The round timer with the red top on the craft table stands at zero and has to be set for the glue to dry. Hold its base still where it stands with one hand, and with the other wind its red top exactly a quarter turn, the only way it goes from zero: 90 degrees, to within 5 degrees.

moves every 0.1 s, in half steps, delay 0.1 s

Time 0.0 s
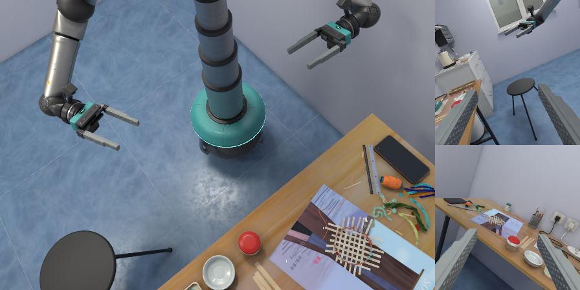C566 R423683337591508460463471412080e396642411 L538690394415507448452528583080e549652469

hold
R507492492 L496490491502498500500
R519482482 L491476477504496499500
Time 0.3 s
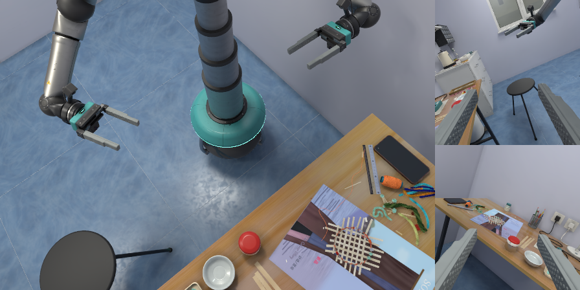C566 R423683337591508459463471412080e396642411 L538690394415508448451528583080e549652469

R532468468502500502500 L485460458506494499500
R544454456503498503500 L479444439508490498500
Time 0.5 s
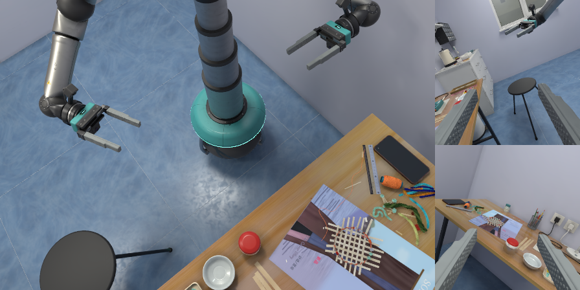C566 R426680335591508460463471412080e396642411 L537687391416509446450527583080e549652470

R550446448503498505500 L474434428508488498500
R552446446503498505500 L474432426508488498500
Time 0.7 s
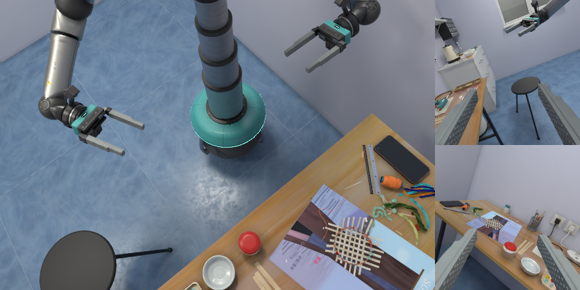C566 R431675329591510461465472411080e395641411 L534680384418512443447524581080e548652471

R554444445505498505500 L474434426510488498500
R554444445505498505500 L476434426510488498500
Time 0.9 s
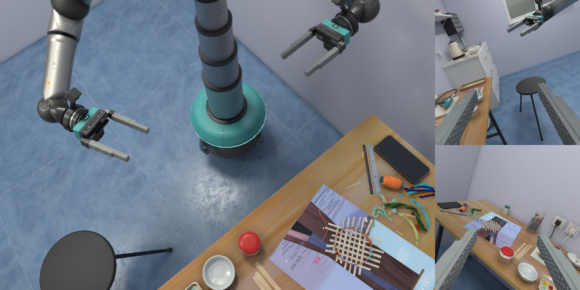C566 R437669323591512462466473410080e393640409 L531673376421514441444522580080e547653470

R552446448505500505500 L473436424510486500500
R552446448505498505500 L473438422512486499500
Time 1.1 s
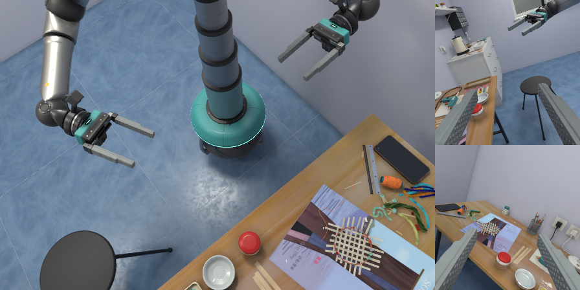C566 R442663317591515463467474409080e392638406 L529666367424517438441520578080e548653468

R552444448506498507500 L473442422512486497500
R552444446506498509500 L472444420512486497500
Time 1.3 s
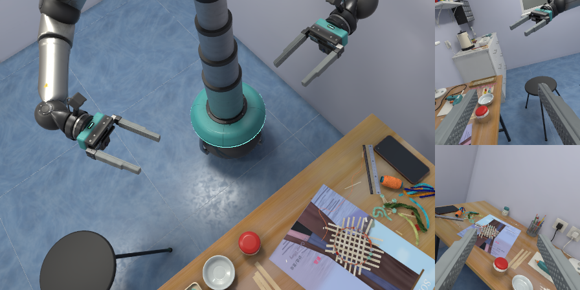C566 R448658312591518464469475408080e390636401 L525659359427521435437517576080e549653463

R552446450506498509500 L472444420512486497500
R552444450506496509500 L472446418512484497500
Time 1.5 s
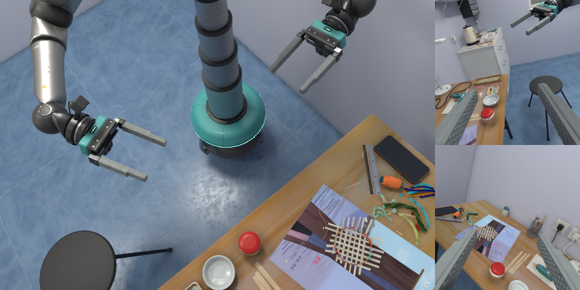C566 R454652306591522465470476408080e388633395 L522654350431524432433514573080e550652457

R552446450508496510500 L471452416514484497500
R552446450508496510500 L471454414514484497500
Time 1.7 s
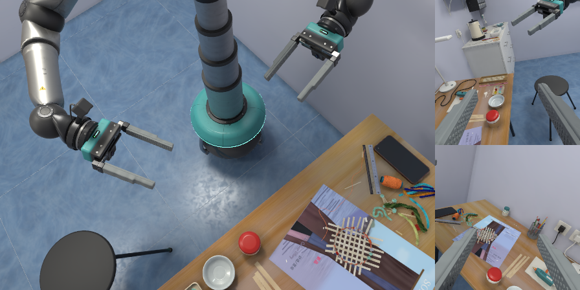C566 R460646300591526467473478406080e387629387 L519648341435528429429512570080e551651450

R552446450511496512500 L473458414514482497500
R553446452511496514500e507414412 L471462412516482497500
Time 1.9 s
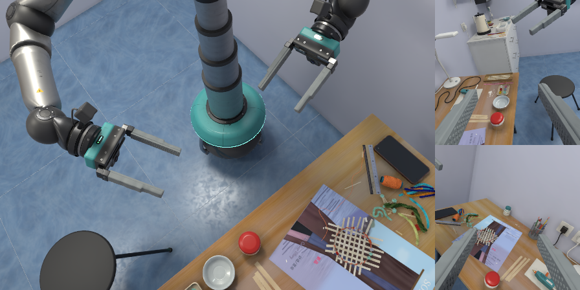C566 R466640295590531470475480405080e387622378 L516643332440533427425509566080e550648440

R543454462509496512500 L476472427514484497500
R525470476506498509500 L485484452508488498500
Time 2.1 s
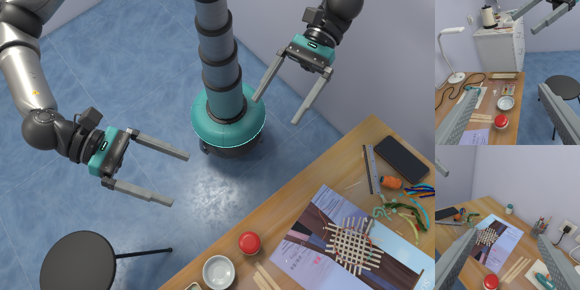C566 R471634290589537473478483404080e388613368 L513639322445538426421506561080e549645431

R517480486506498507500 L491492469506492499500
R516484488505498505500 L490492473504494499500
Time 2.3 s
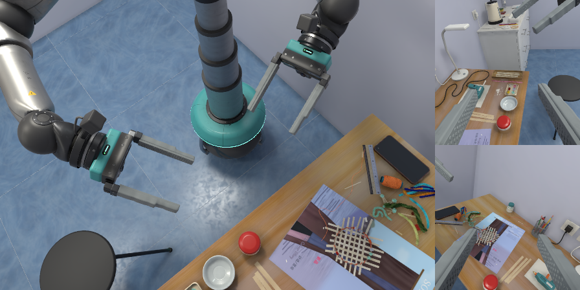C566 R473632288588540474479484403080e389607363 L512638318448540424419505558080e547643425

R515484484505498505500 L492492471504494499500
R515484486505498505500 L490494473506494499500
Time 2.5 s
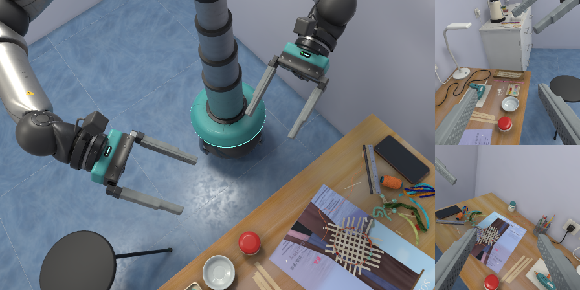C566 R475630286587542476480486403080e390602360 L511637315450541424418505557080e546641422

R513482487503498505500 L490492473506494499500
R513482485504498507500 L491496469506494499500
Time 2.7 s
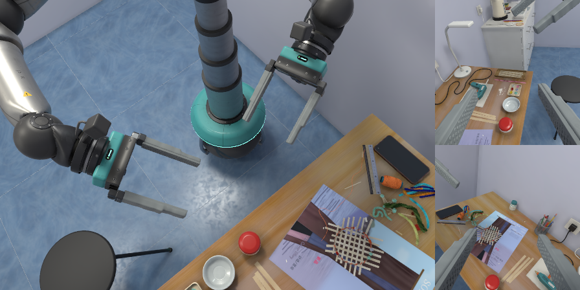C566 R477628285587545478481487403080e391598357 L510636312452543424417504555080e544640419

R517482484506498509500 L490496465505492497500
R519482486508496508500 L490496465505492497500
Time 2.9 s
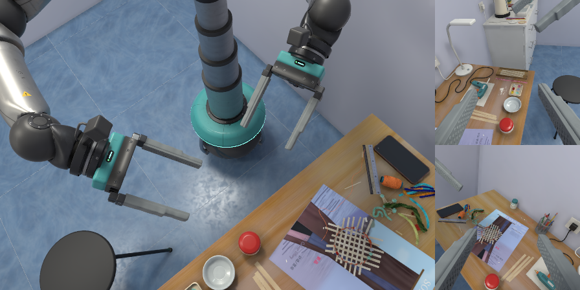C566 R478626283585548479483489402080e393597355 L509636308454545424415503553080e543638416

R519480486508496508500e543534472 L488494466506492499500
R519478484506498509500e547526469 L488496466506492499500
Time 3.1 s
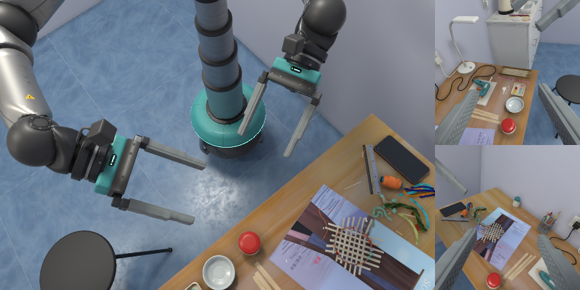C566 R480624281584551482484491402080e397601352 L508635305456547423414503551080e541635412

R521478483508496510500e554514466 L487498458508490498500
R523476483511494514500e565500459 L484500446512488497500
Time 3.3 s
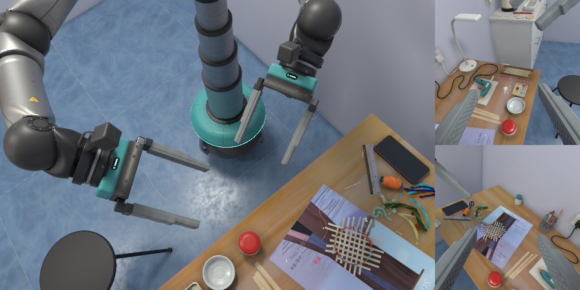C566 R482622280583554484486493401080e402604349 L507635301459549423412502548080e539633409

R521476483511496514500e563492462 L484502446512488497500
R516480488509496512500 L489504457508490498500
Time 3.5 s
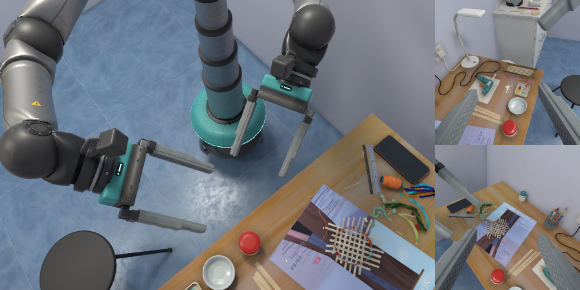C566 R485620278580559489488497401080e409604345 L505635295463553424410500544080e536628404

R509488496 L494504475504492499500
R504494499 L497502488502496498500
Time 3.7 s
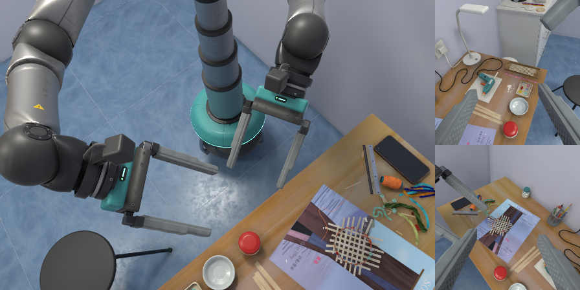C566 R487618277578562492490500401080e415603341 L504636291465555424409500541080e532624400

R500498500500500502500
hold
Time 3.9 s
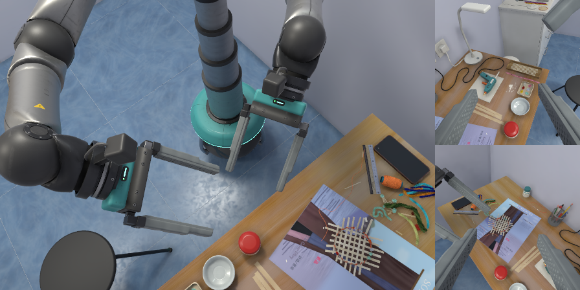C566 R487618277577563492490500401080e416602341 L503636290467556424408500540080e531622399

hold
hold
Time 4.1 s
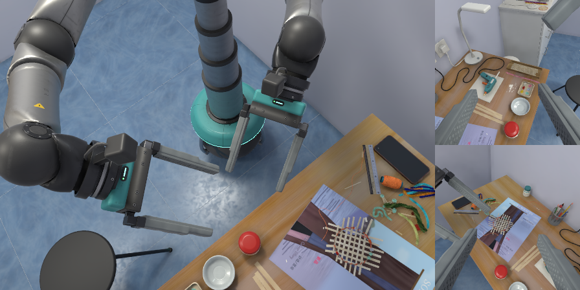C566 R487617277577563492490500400080e417602340 L503636290467556424408500540080e531622399

R500502500
R500506500e498506500 L500506500e502506500
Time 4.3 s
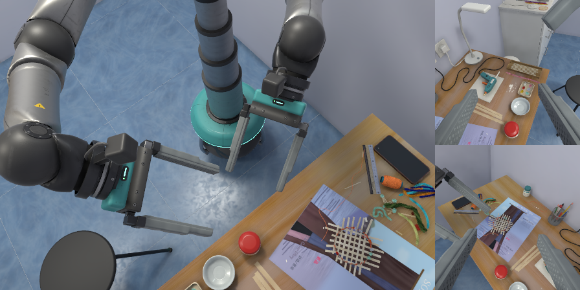C566 R487617277577563492490500401080e417602340 L503636290467556424408500540080e531622399

R500512500e498514500 L500512500e502514500
R500520498e498520500 L500520500e500520500
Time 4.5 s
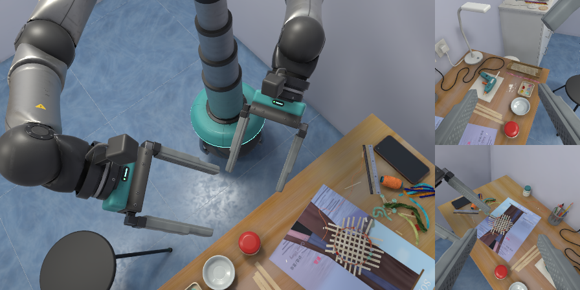C566 R487618277577563492490500401080e416602340 L503637290467556424408500540080e531623399

R500526498e500526500 L500524500e500526500
R500532500e500534500 L500532500e500532500
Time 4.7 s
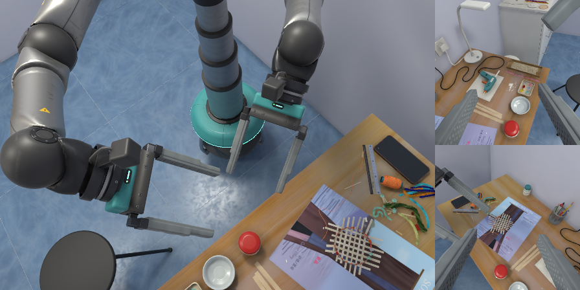C566 R487621277577563492490500401080e416605340 L503639290467556424408500540080e531625399

R500538500e498540500 L500538500e500538500
R500544500e498544500 L500544500e500544500
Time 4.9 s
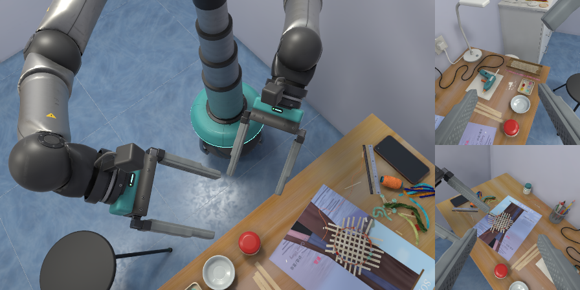C566 R487624277577563492490500401080e417608340 L503643290467556424408500540080e531628399

R500550500e498548502 L500550500e498548502
R500554500e497550503 L500556500e498548502
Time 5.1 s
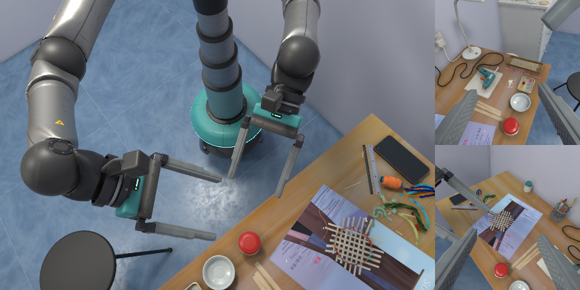C566 R487630277577563492490500401080e416613340 L503648290467556424408500540080e531633399

R500552500e498548502 L500552500e498546502
R500544500e498544500 L500544500e500542500
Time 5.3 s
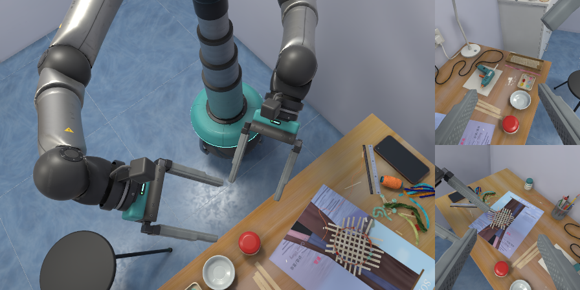C566 R487636277577563492490500401080e416618341 L503654290467556424408500540080e531638399

R500542500e498542500 L500542500e500542500
R500542500e498542500 L500542500e500542500
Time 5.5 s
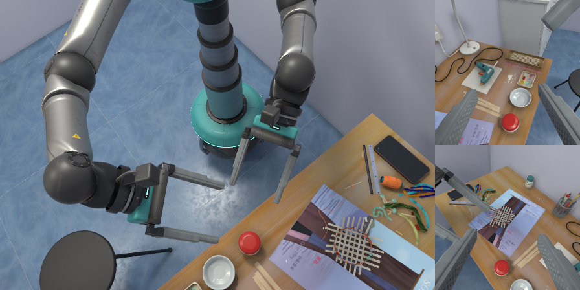C566 R487640277577563492490500401080e416623341 L503659290467556424408500540080e531643399

R500542500e500544500 L500544500e500544500
R500542500e500546500 L500542500e500544500
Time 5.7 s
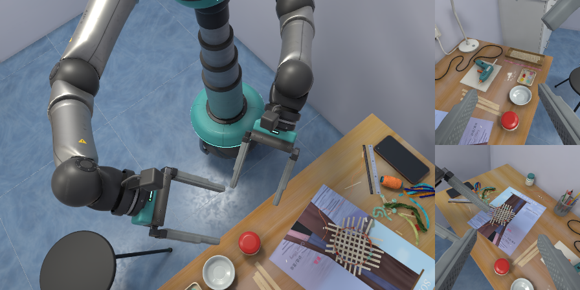C566 R487645277577563492490500401080e416627341 L503663290467556424408500540080e531648399

R500544500e500546500 L500544500e500544500
R500546500e498544500 L500544500e500544500
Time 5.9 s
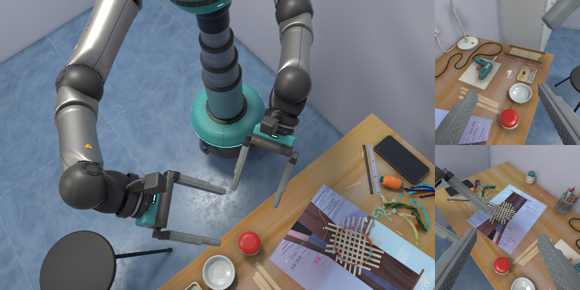C566 R487650277577563492490500401080e416632341 L503668290467556424408500540080e531653399

R500546500e498546500 L500546500e500544500
R500542500e500544500 L500544500e500544500
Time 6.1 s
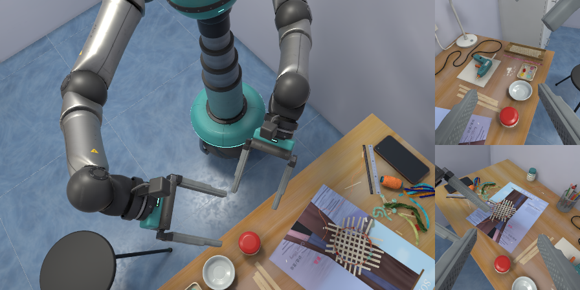C566 R487655277577563492490500401080e416637341 L503673290467556424408500540080e531657399

R500544500e500544500 L500544500e500544500
R500546500e498546500 L500546500e500544500
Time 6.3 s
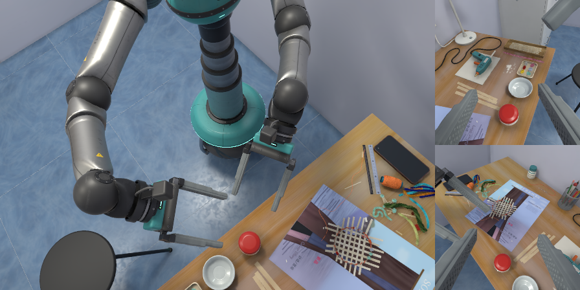C566 R487659277577563492490500401080e416642341 L503678290467556424408500540080e531662399

R500544500e500544500 L500544500e500544500
R500544500e500544500 L500544502e500544500
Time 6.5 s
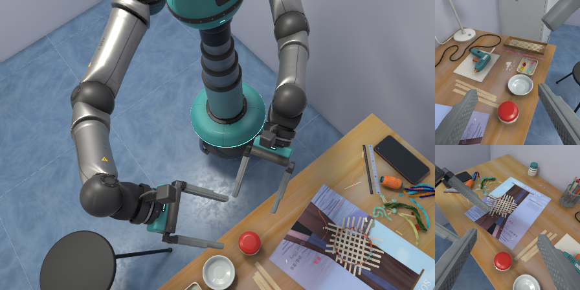C566 R487665277577563492490500401080e416647341 L503683290467556424408500540080e531667399

R500542500e500544500 L500542502e500542500
R500540500e500542500 L500542500e500540500
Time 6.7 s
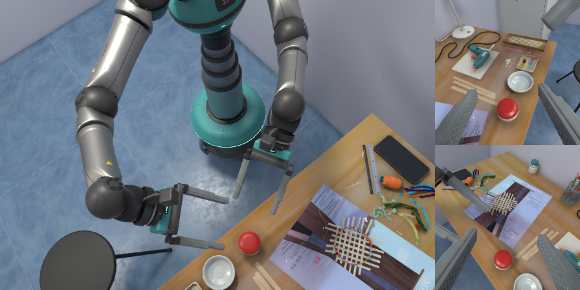C566 R487669277577563492490500401080e416651341 L503687290467556424408500540080e531672399

R500540500e498540500 L500540500e500540498
R500540500e500540500 L500538500e500540498
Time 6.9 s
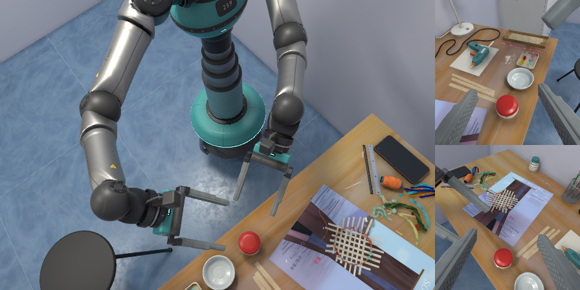C566 R487673277577563492490500401080e416656341 L503692290467556424408500540080e531676399

R500542500e500542500 L500540500e500540500
R500540500e500542500 L500540500e500540500
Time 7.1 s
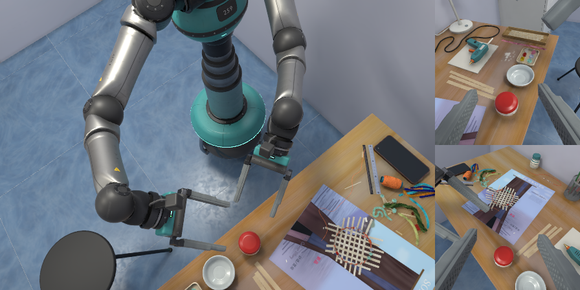C566 R487678277577563492490500401080e416660341 L503696290467556424408500540080e531681399

R500538500e500540500 L500540500e500540500
R500540500e498540500 L500542500e500540500
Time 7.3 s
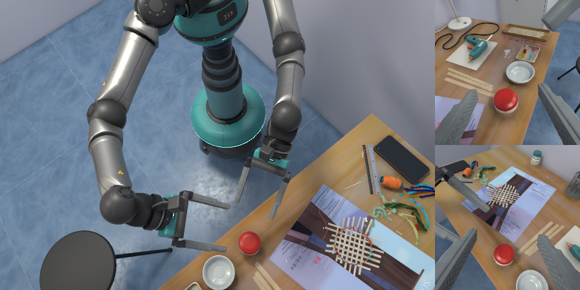C566 R487682277577563492490500401080e416665341 L503701290467556424408500540080e531685399

R500540500e498540500 L500540500e500540500
R500540500e500542500 L500540500e500540500
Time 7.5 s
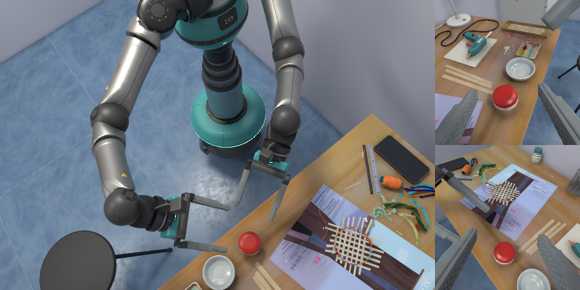C566 R487687277577563492490500401080e416669341 L503705290467556424408500540080e531689399

R500540500e500542500 L500540500e500540500
R500540500e500540500 L500540500e500540500
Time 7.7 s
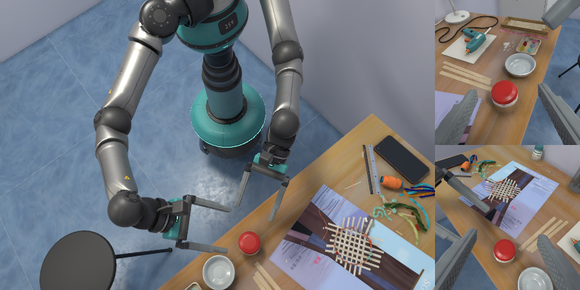C566 R487691277577563492490500401080e416673341 L503709290467556424408500540080e531694399

R500542500e498542500 L500542500e498540500
R500540500e498540500 L500540500e500540500
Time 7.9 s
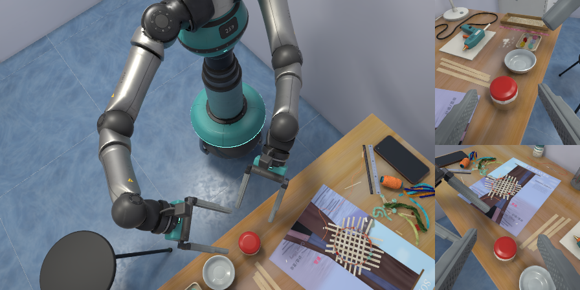C566 R487695277577563492490500401080e416678341 L503714290467556424408500540080e531698399

R500540500e500540500 L500540500e500540500
R500538500e500540500 L500538500e500540500
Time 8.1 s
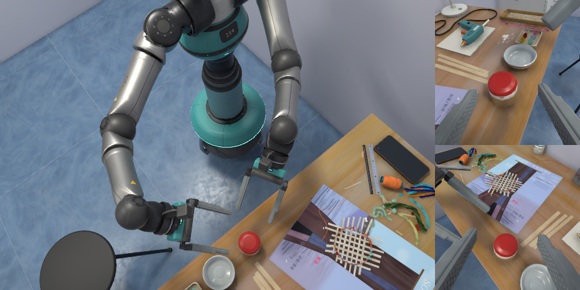C566 R487700277577563492490500401080e416682341 L503718290467556424408500540080e531703399

R500540500e500542500 L500540500e500540500
R500542500e500542500 L500542500e500540500
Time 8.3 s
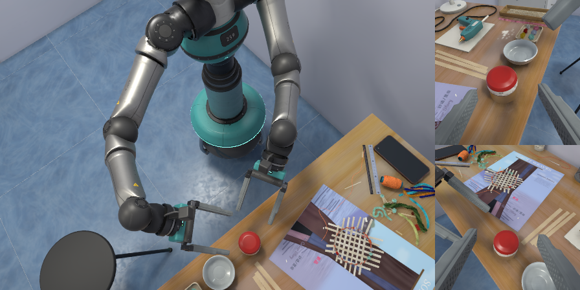C566 R487704277577563492490500401080e416686341 L503722290467556424408500540080e531707399

R500540500e500540500 L500540500e500538500
R500536500e500538500 L500536500e500538500
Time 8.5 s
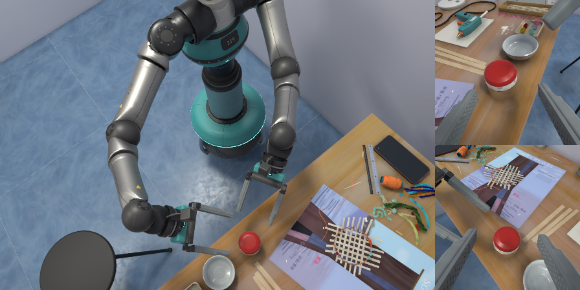C566 R487708277577563492490500401080e416691341 L503727290467556424408500540080e531711399

R500530500e500536498 L500530500e502536498
R500524500e502532498 L500524500e502530498
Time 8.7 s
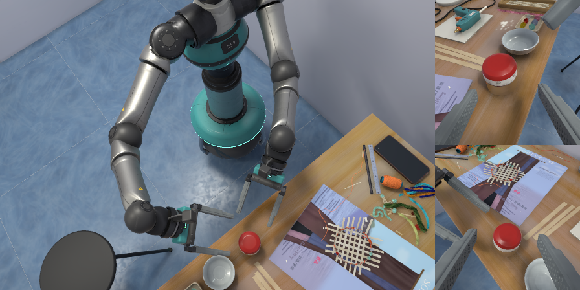C566 R487712277577563492490500401080e416695341 L503731290467556424408500540080e531715399

R500516500e500522500 L500516500e500520498
R502510500e500512500 L500510500e500510500
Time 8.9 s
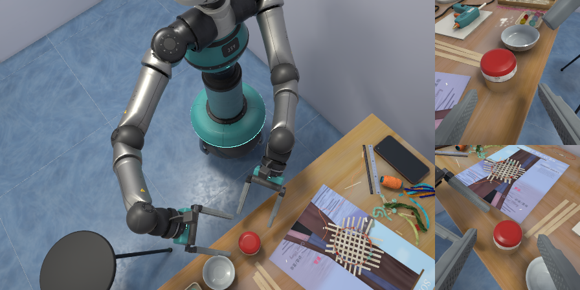C566 R487714277577563492490500401080e416699340 L503733290467556424408500540080e531719399

hold
hold
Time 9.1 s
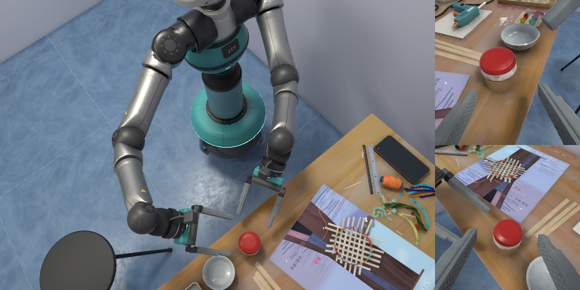C566 R487715277577563492490500401080e417700340 L503734290467556424408500540080e531720399

hold
hold
R500502500 Le514494499
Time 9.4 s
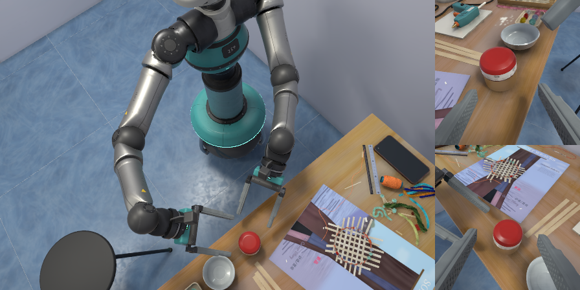C566 R487715277577563492490500401080e417700340 L503734290467556424408500540080e531720399

Le524488499
R502502500500502502500 L502502498
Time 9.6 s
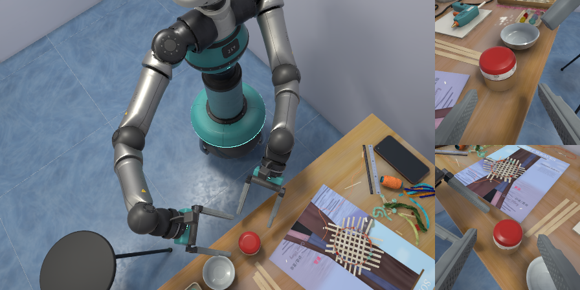C566 R487715277577563492490500401080e417700340 L503734290467556424408501540080e533720399

R510504498501504506500 L499506496497498503500
R518510496503508514500 L498510490491494504500
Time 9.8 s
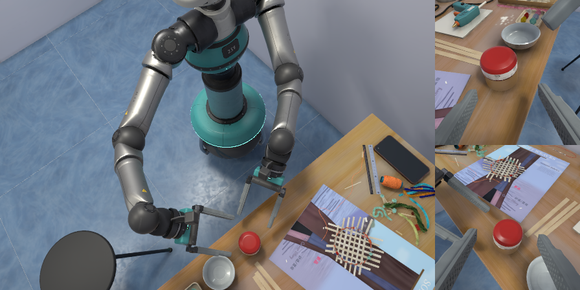C566 R487715277576564492489500401080e417700340 L503734289467556424408500540080e535719399

R526514496507512521500 L499516484485492505500
R530516496508514525500 L495518477483490508500
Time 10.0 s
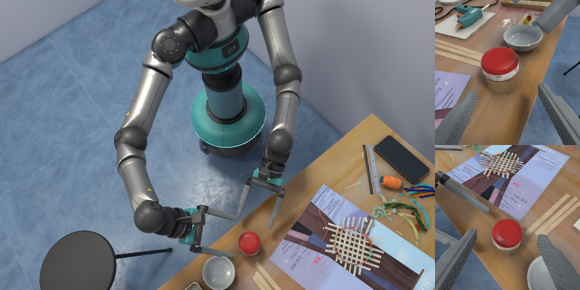C566 R489717276572569490486501401080e418700339 L503735288468552421407500537080e534720400

R528518496506516527500 L495520468481490508500
R524520497506516529500 L492518465483490506500e479502496
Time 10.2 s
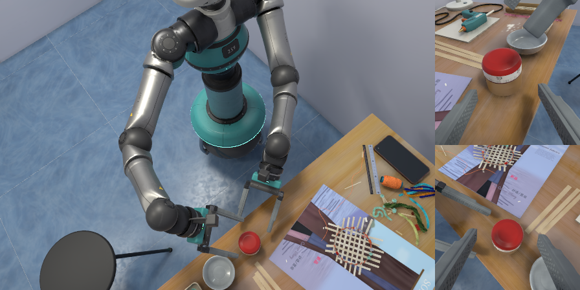C566 R493719276564576489480502402080e422698338 L503737285470546416406500534080e532723401

R520520498506516529500 L493518467487492505500e486490491
R516520497508516527500 L493512469489494505500e489480486
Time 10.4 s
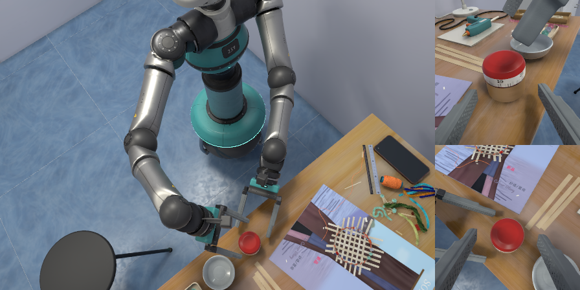C566 R495721276555583487474502403080e427697336 L502739282472540413405500531080e529723400

R510520498508516527500 L492510473493496504500e486476485
R508518498506514525500 L493506479496496501500e484476485
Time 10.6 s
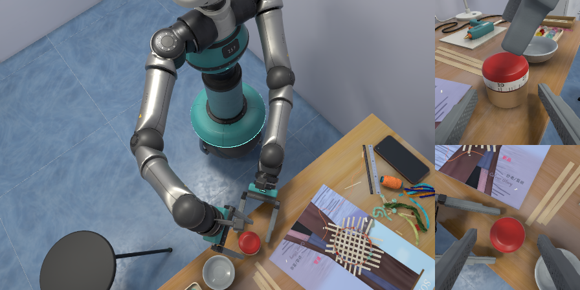C566 R497723275545588487468502405080e432695335 L501741278473536411404500529080e528721399

R506516499505512521500 L497504484498498500500e489480488
R502510500503508514500 L500502490498498500500e494486491
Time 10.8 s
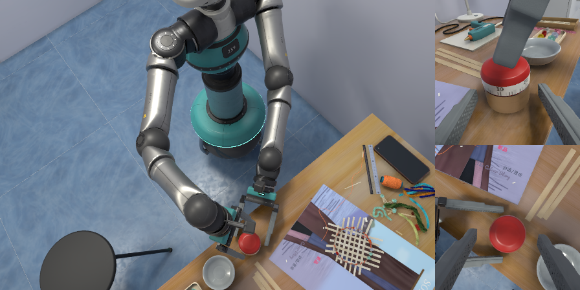C566 R497725275536592487463501407080e437693334 L500741276474535410404500528080e526718397

R500504500501504506500
hold
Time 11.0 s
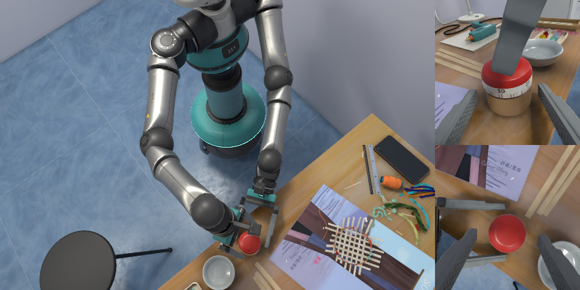C566 R497725275532594487461500408080e440692334 L501742275474535410404500527080e526717396

hold
R506520499500500500493 L500502500500500500460
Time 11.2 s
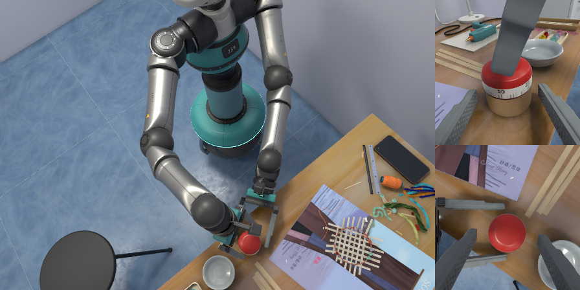C566 R497726275532594487461500408080e440692334 L501741275474534410404500527080e526717396

R509538496 L500500500500500500460
R509542496 L500500498500500500460
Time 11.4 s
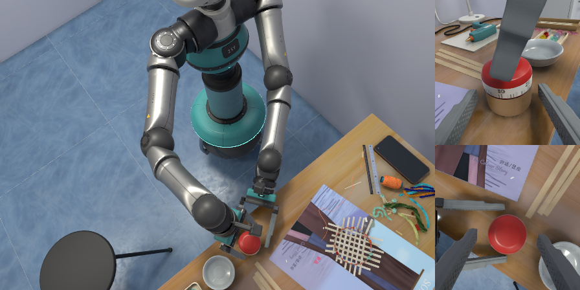C566 R498728275532594487461500408075e440693334 L501742275474534410404500527075e526717396

R505532497 L500500500500500500460
R504524499 L500500500500500500460
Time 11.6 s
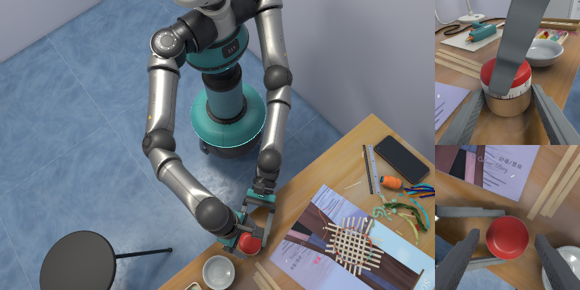C566 R499732275532594487461500408073e440695334 L501742275474534410404500527061e525717396

R504516499 L500500500500500500490
R502508500500498502500 L500500500500500500490
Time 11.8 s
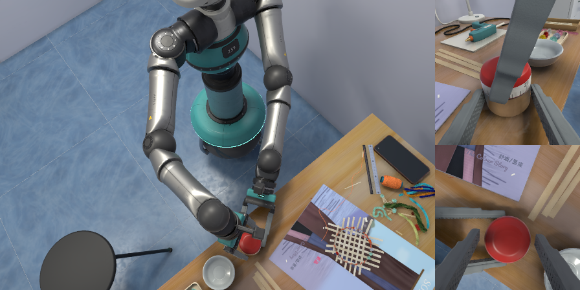C566 R499735274532594487461500408073e440696334 L501742275474535410404500527060e526717396

L500500500500500500490
R500500500
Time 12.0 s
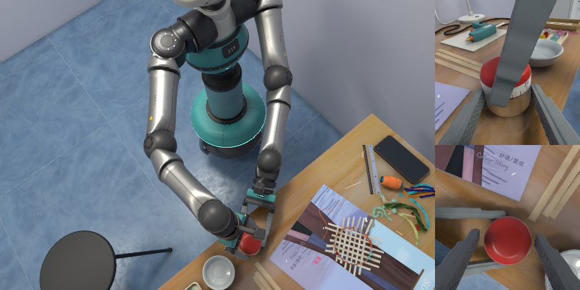C566 R499735274531594487461500408073e441696334 L501742275474534410404500527060e525717396

R500500500500500500460
R500500500500500500460
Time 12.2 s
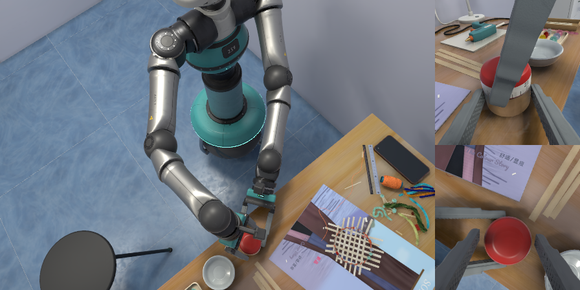C566 R499735274531594487461500408073e441696334 L501742275474535410404500527060e525717396

R500500500500500500460
R500500502500500500460
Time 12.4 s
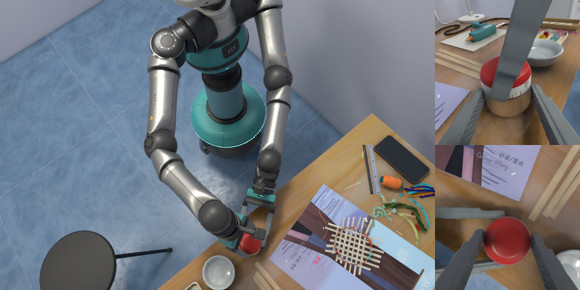C566 R499735274531594487461500408061e441696334 L501742275474535410404500527060e526717396

R500500502500500500490
R500500500500500500490
R500500500500500500490
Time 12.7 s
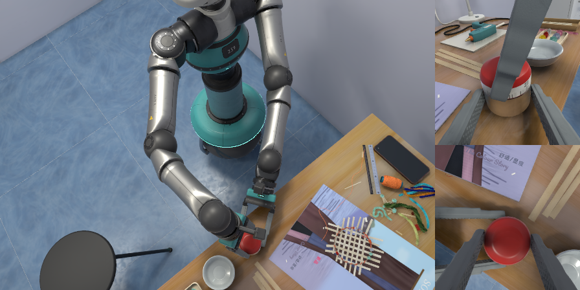C566 R499735274531594487461500408060e441696334 L501742275474535410404500527060e526717396

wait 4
R500500500500514498500
R500500500500530498500
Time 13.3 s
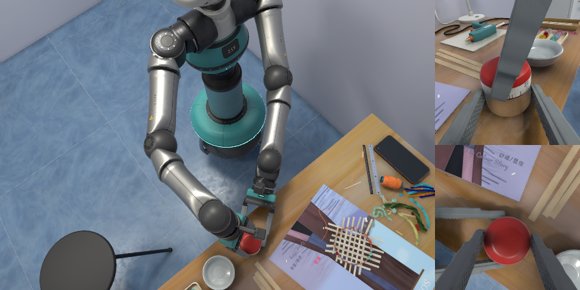C566 R499735274531594487461500408060e441696334 L501742275474534410404500527060e526717396

R500500500500546500500
R500500498500558500500
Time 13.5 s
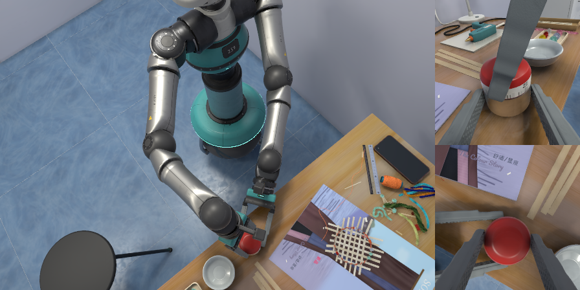C566 R499735274530594483452500413060e440697334 L501742275474534410404500527060e526717396

R498500498502564498500
R498500498502564498500
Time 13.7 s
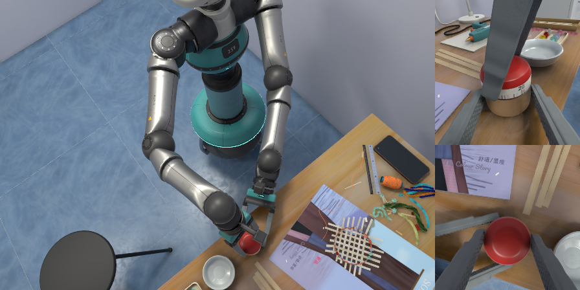C566 R499735274525594477434499425060e439698334 L501742275474534410404500527060e526717396

R498500498502564498500
R498500500500566498500
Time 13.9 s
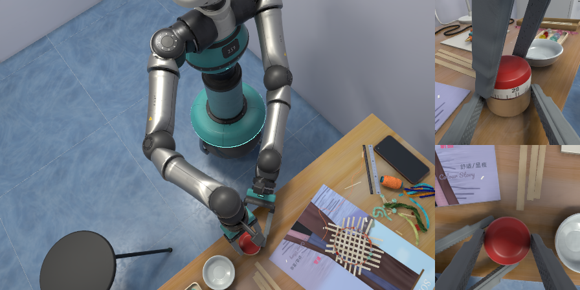C566 R499735274519594472418500442060e440698334 L501742275474535410404500527060e526717396

R498500500500566498500
R498500500502564498500
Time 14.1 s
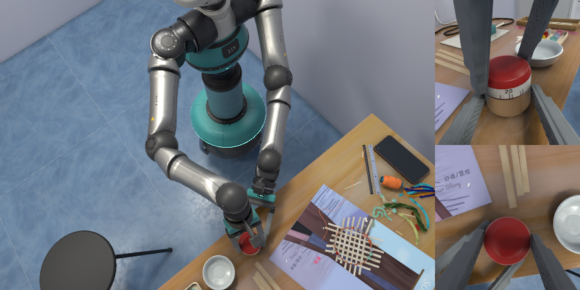C566 R499735274512594468407499464060e442698334 L500742275474535410404500527060e525717396

R498500500502566498500
R498500500502564498500
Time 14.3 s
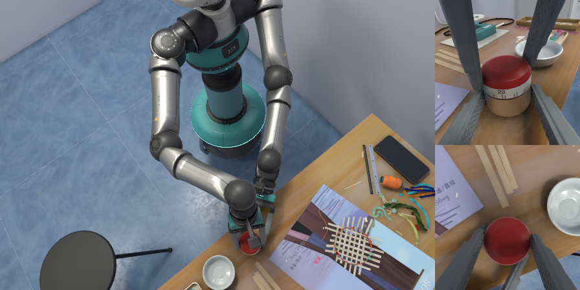C566 R498735274504594466401499487060e445698334 L500742275474535410404500527060e526717396

R498500500502556498500
R498500500500546498500
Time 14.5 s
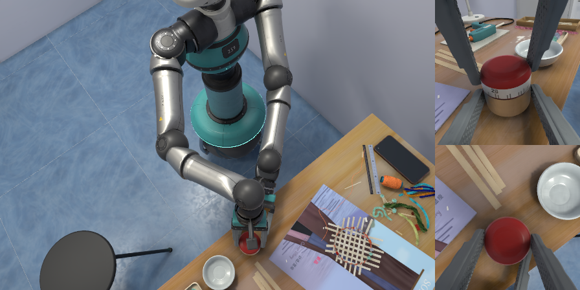C566 R498735274495594466401499511060e450697334 L500742275474535410404500527060e525717396

R500502500500536498500
R500502500500526498500e515490501
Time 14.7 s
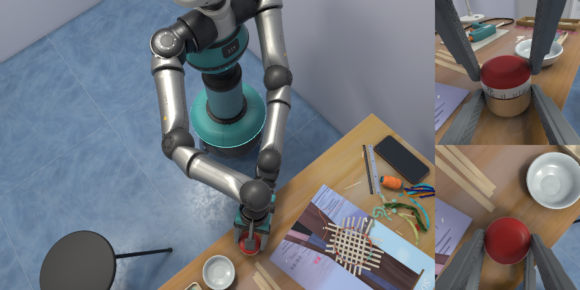C566 R498735274489594467404499528060e454696335 L500742275474535410404500527060e525717396

hold
R500502500502504498500
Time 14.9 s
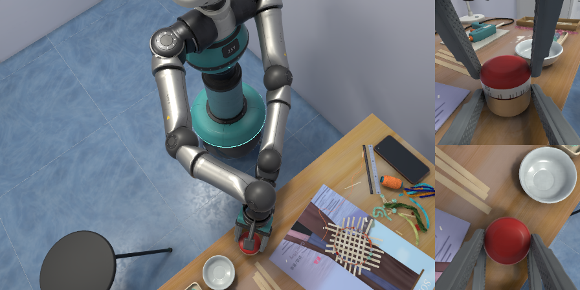C566 R498735274486594468408499538060e456695335 L500742275474534410404500527060e525717396

hold
R500502500500500498500
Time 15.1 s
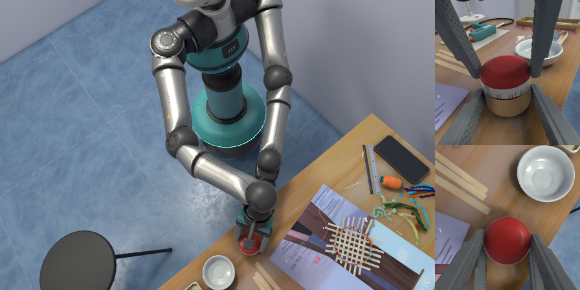C566 R498735274485594469408499540060e457695335 L500742275474535410404500527060e526717396

hold
hold
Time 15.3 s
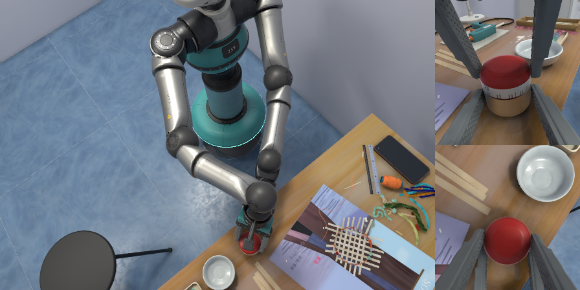C566 R498735274485594469408499540060e456695335 L500742275474534410404500527060e525717396

R500502500500500498515
hold
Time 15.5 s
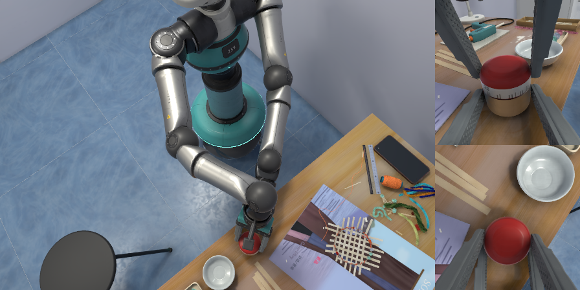C566 R498735274485594469408499540060e456695335 L500742275474534410404500527060e525717396

hold
hold
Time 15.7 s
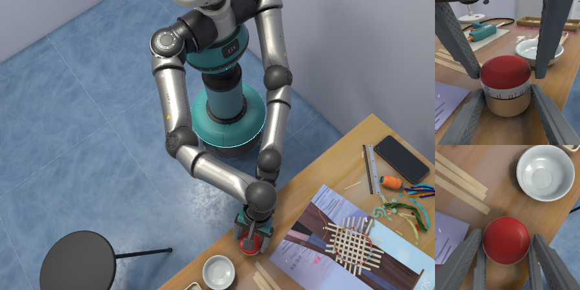C566 R498736274486594469408499540073e456695335 L501742275474535410404500527060e526717396

R500496500 L498500500500500500520
R501476504498498500500
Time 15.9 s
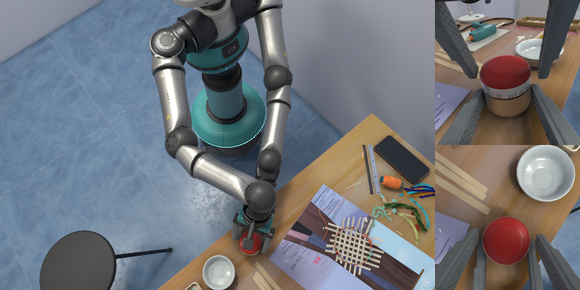C566 R498736274486594469408500540075e456695335 L501742275474535410404500527060e526717396

R502454510494494501505
R504434520486486503500e472476494
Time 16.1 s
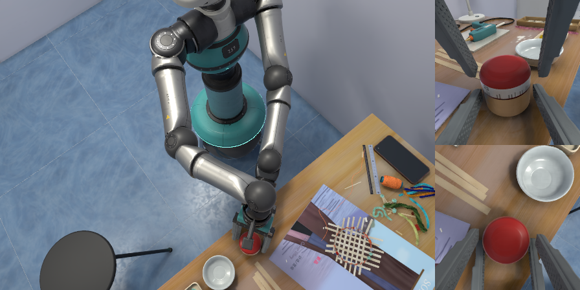C566 R498734274486594468408500539075e456695335 L501742275474535410404500527071e525717396

R504424528479480505500e454468494 L500500502500502500500
R503434534475476506500e447466493 L506494517502506500500
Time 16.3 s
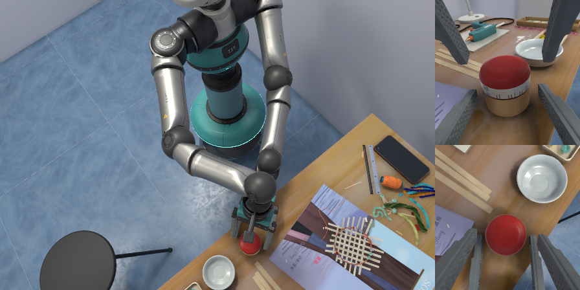C566 R498727276487592463406501535080e453692334 L500742275474535410404500527080e525717396

R504448536475476506500 L514488536507508496500
R503460534475476506500e455484500 L526482556513514495500e553532527
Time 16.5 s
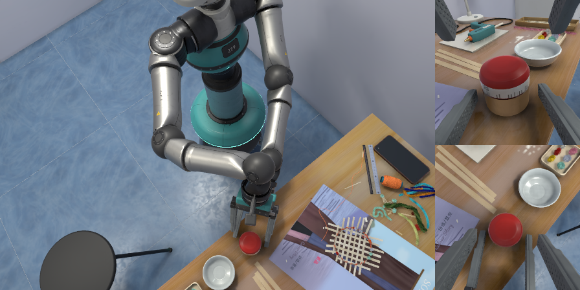C566 R499719279489587453404502526080e447688333 L501741277473535410404500529080e528718397

R503462532475476506500e459482501 L532466563517522492500e559506526
R502474528479480505500 L538466559521528491500
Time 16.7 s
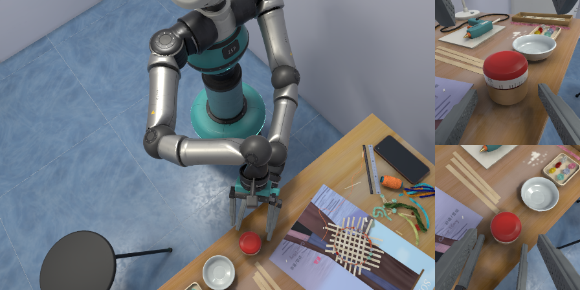C566 R499714283492582444401502517080e442687333 L503739282470540413406500533080e533722400

R502486520484484503500 L536468545521528491500
L528472533517522492500
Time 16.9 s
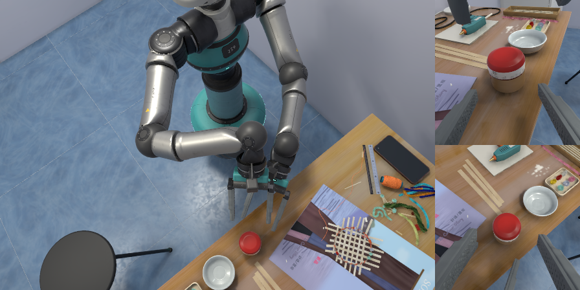C566 R499711286495577436400501509080e439686333 L507735289463547420409500542080e540720402

R500498502 L521480520513516493500
L512490510507510496500
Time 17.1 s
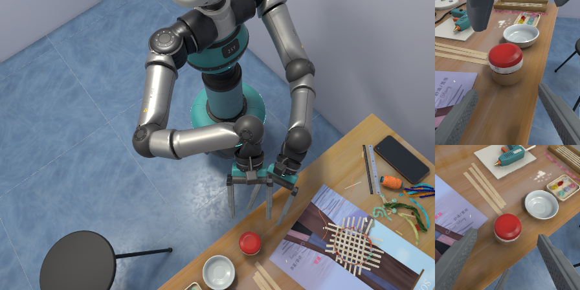C566 R499710288497574433400501505080e437686334 L510732293458553426413500550080e544716402

hold
hold
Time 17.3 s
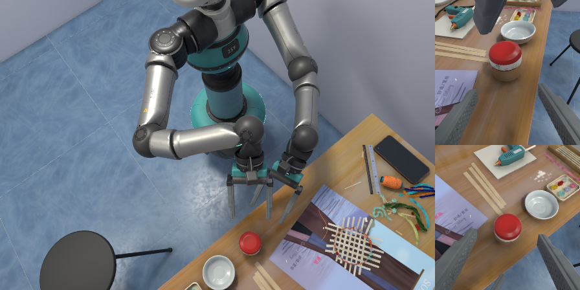C566 R500710287497575434400501505080e437686334 L512731294456556430415499553080e545714401

hold
hold
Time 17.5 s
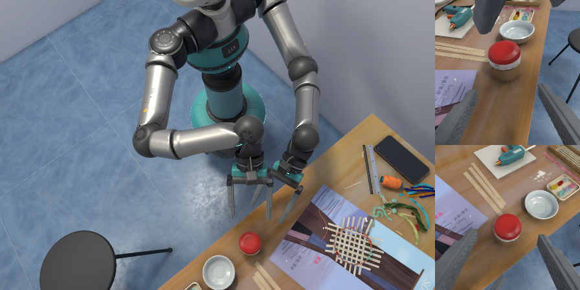C566 R500710287497575434400501505080e437686334 L512731294455556430415499553080e545714401

hold
hold
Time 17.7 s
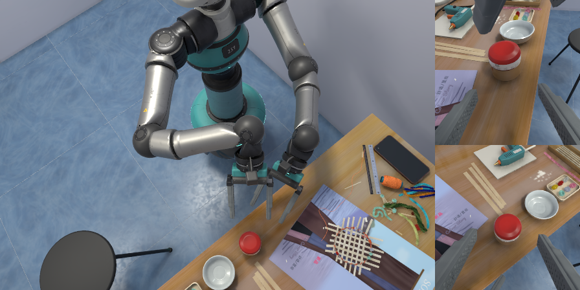C566 R500710287497575434400501505080e437686334 L512731294455556430415499553080e545714401

hold
hold
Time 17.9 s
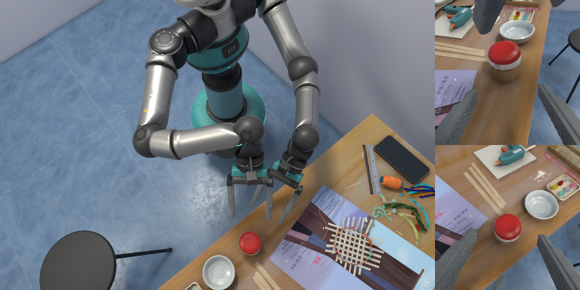C566 R500710287497575434400501505080e437686334 L512731294455556430415499553080e545714401

hold
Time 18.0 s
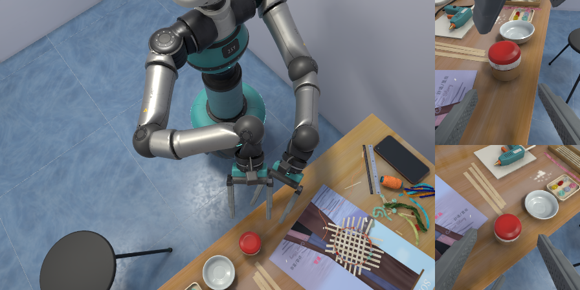C566 R500710287497575434400501505080e437686334 L512731294455556430415499553080e545714401

hold
hold
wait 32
done
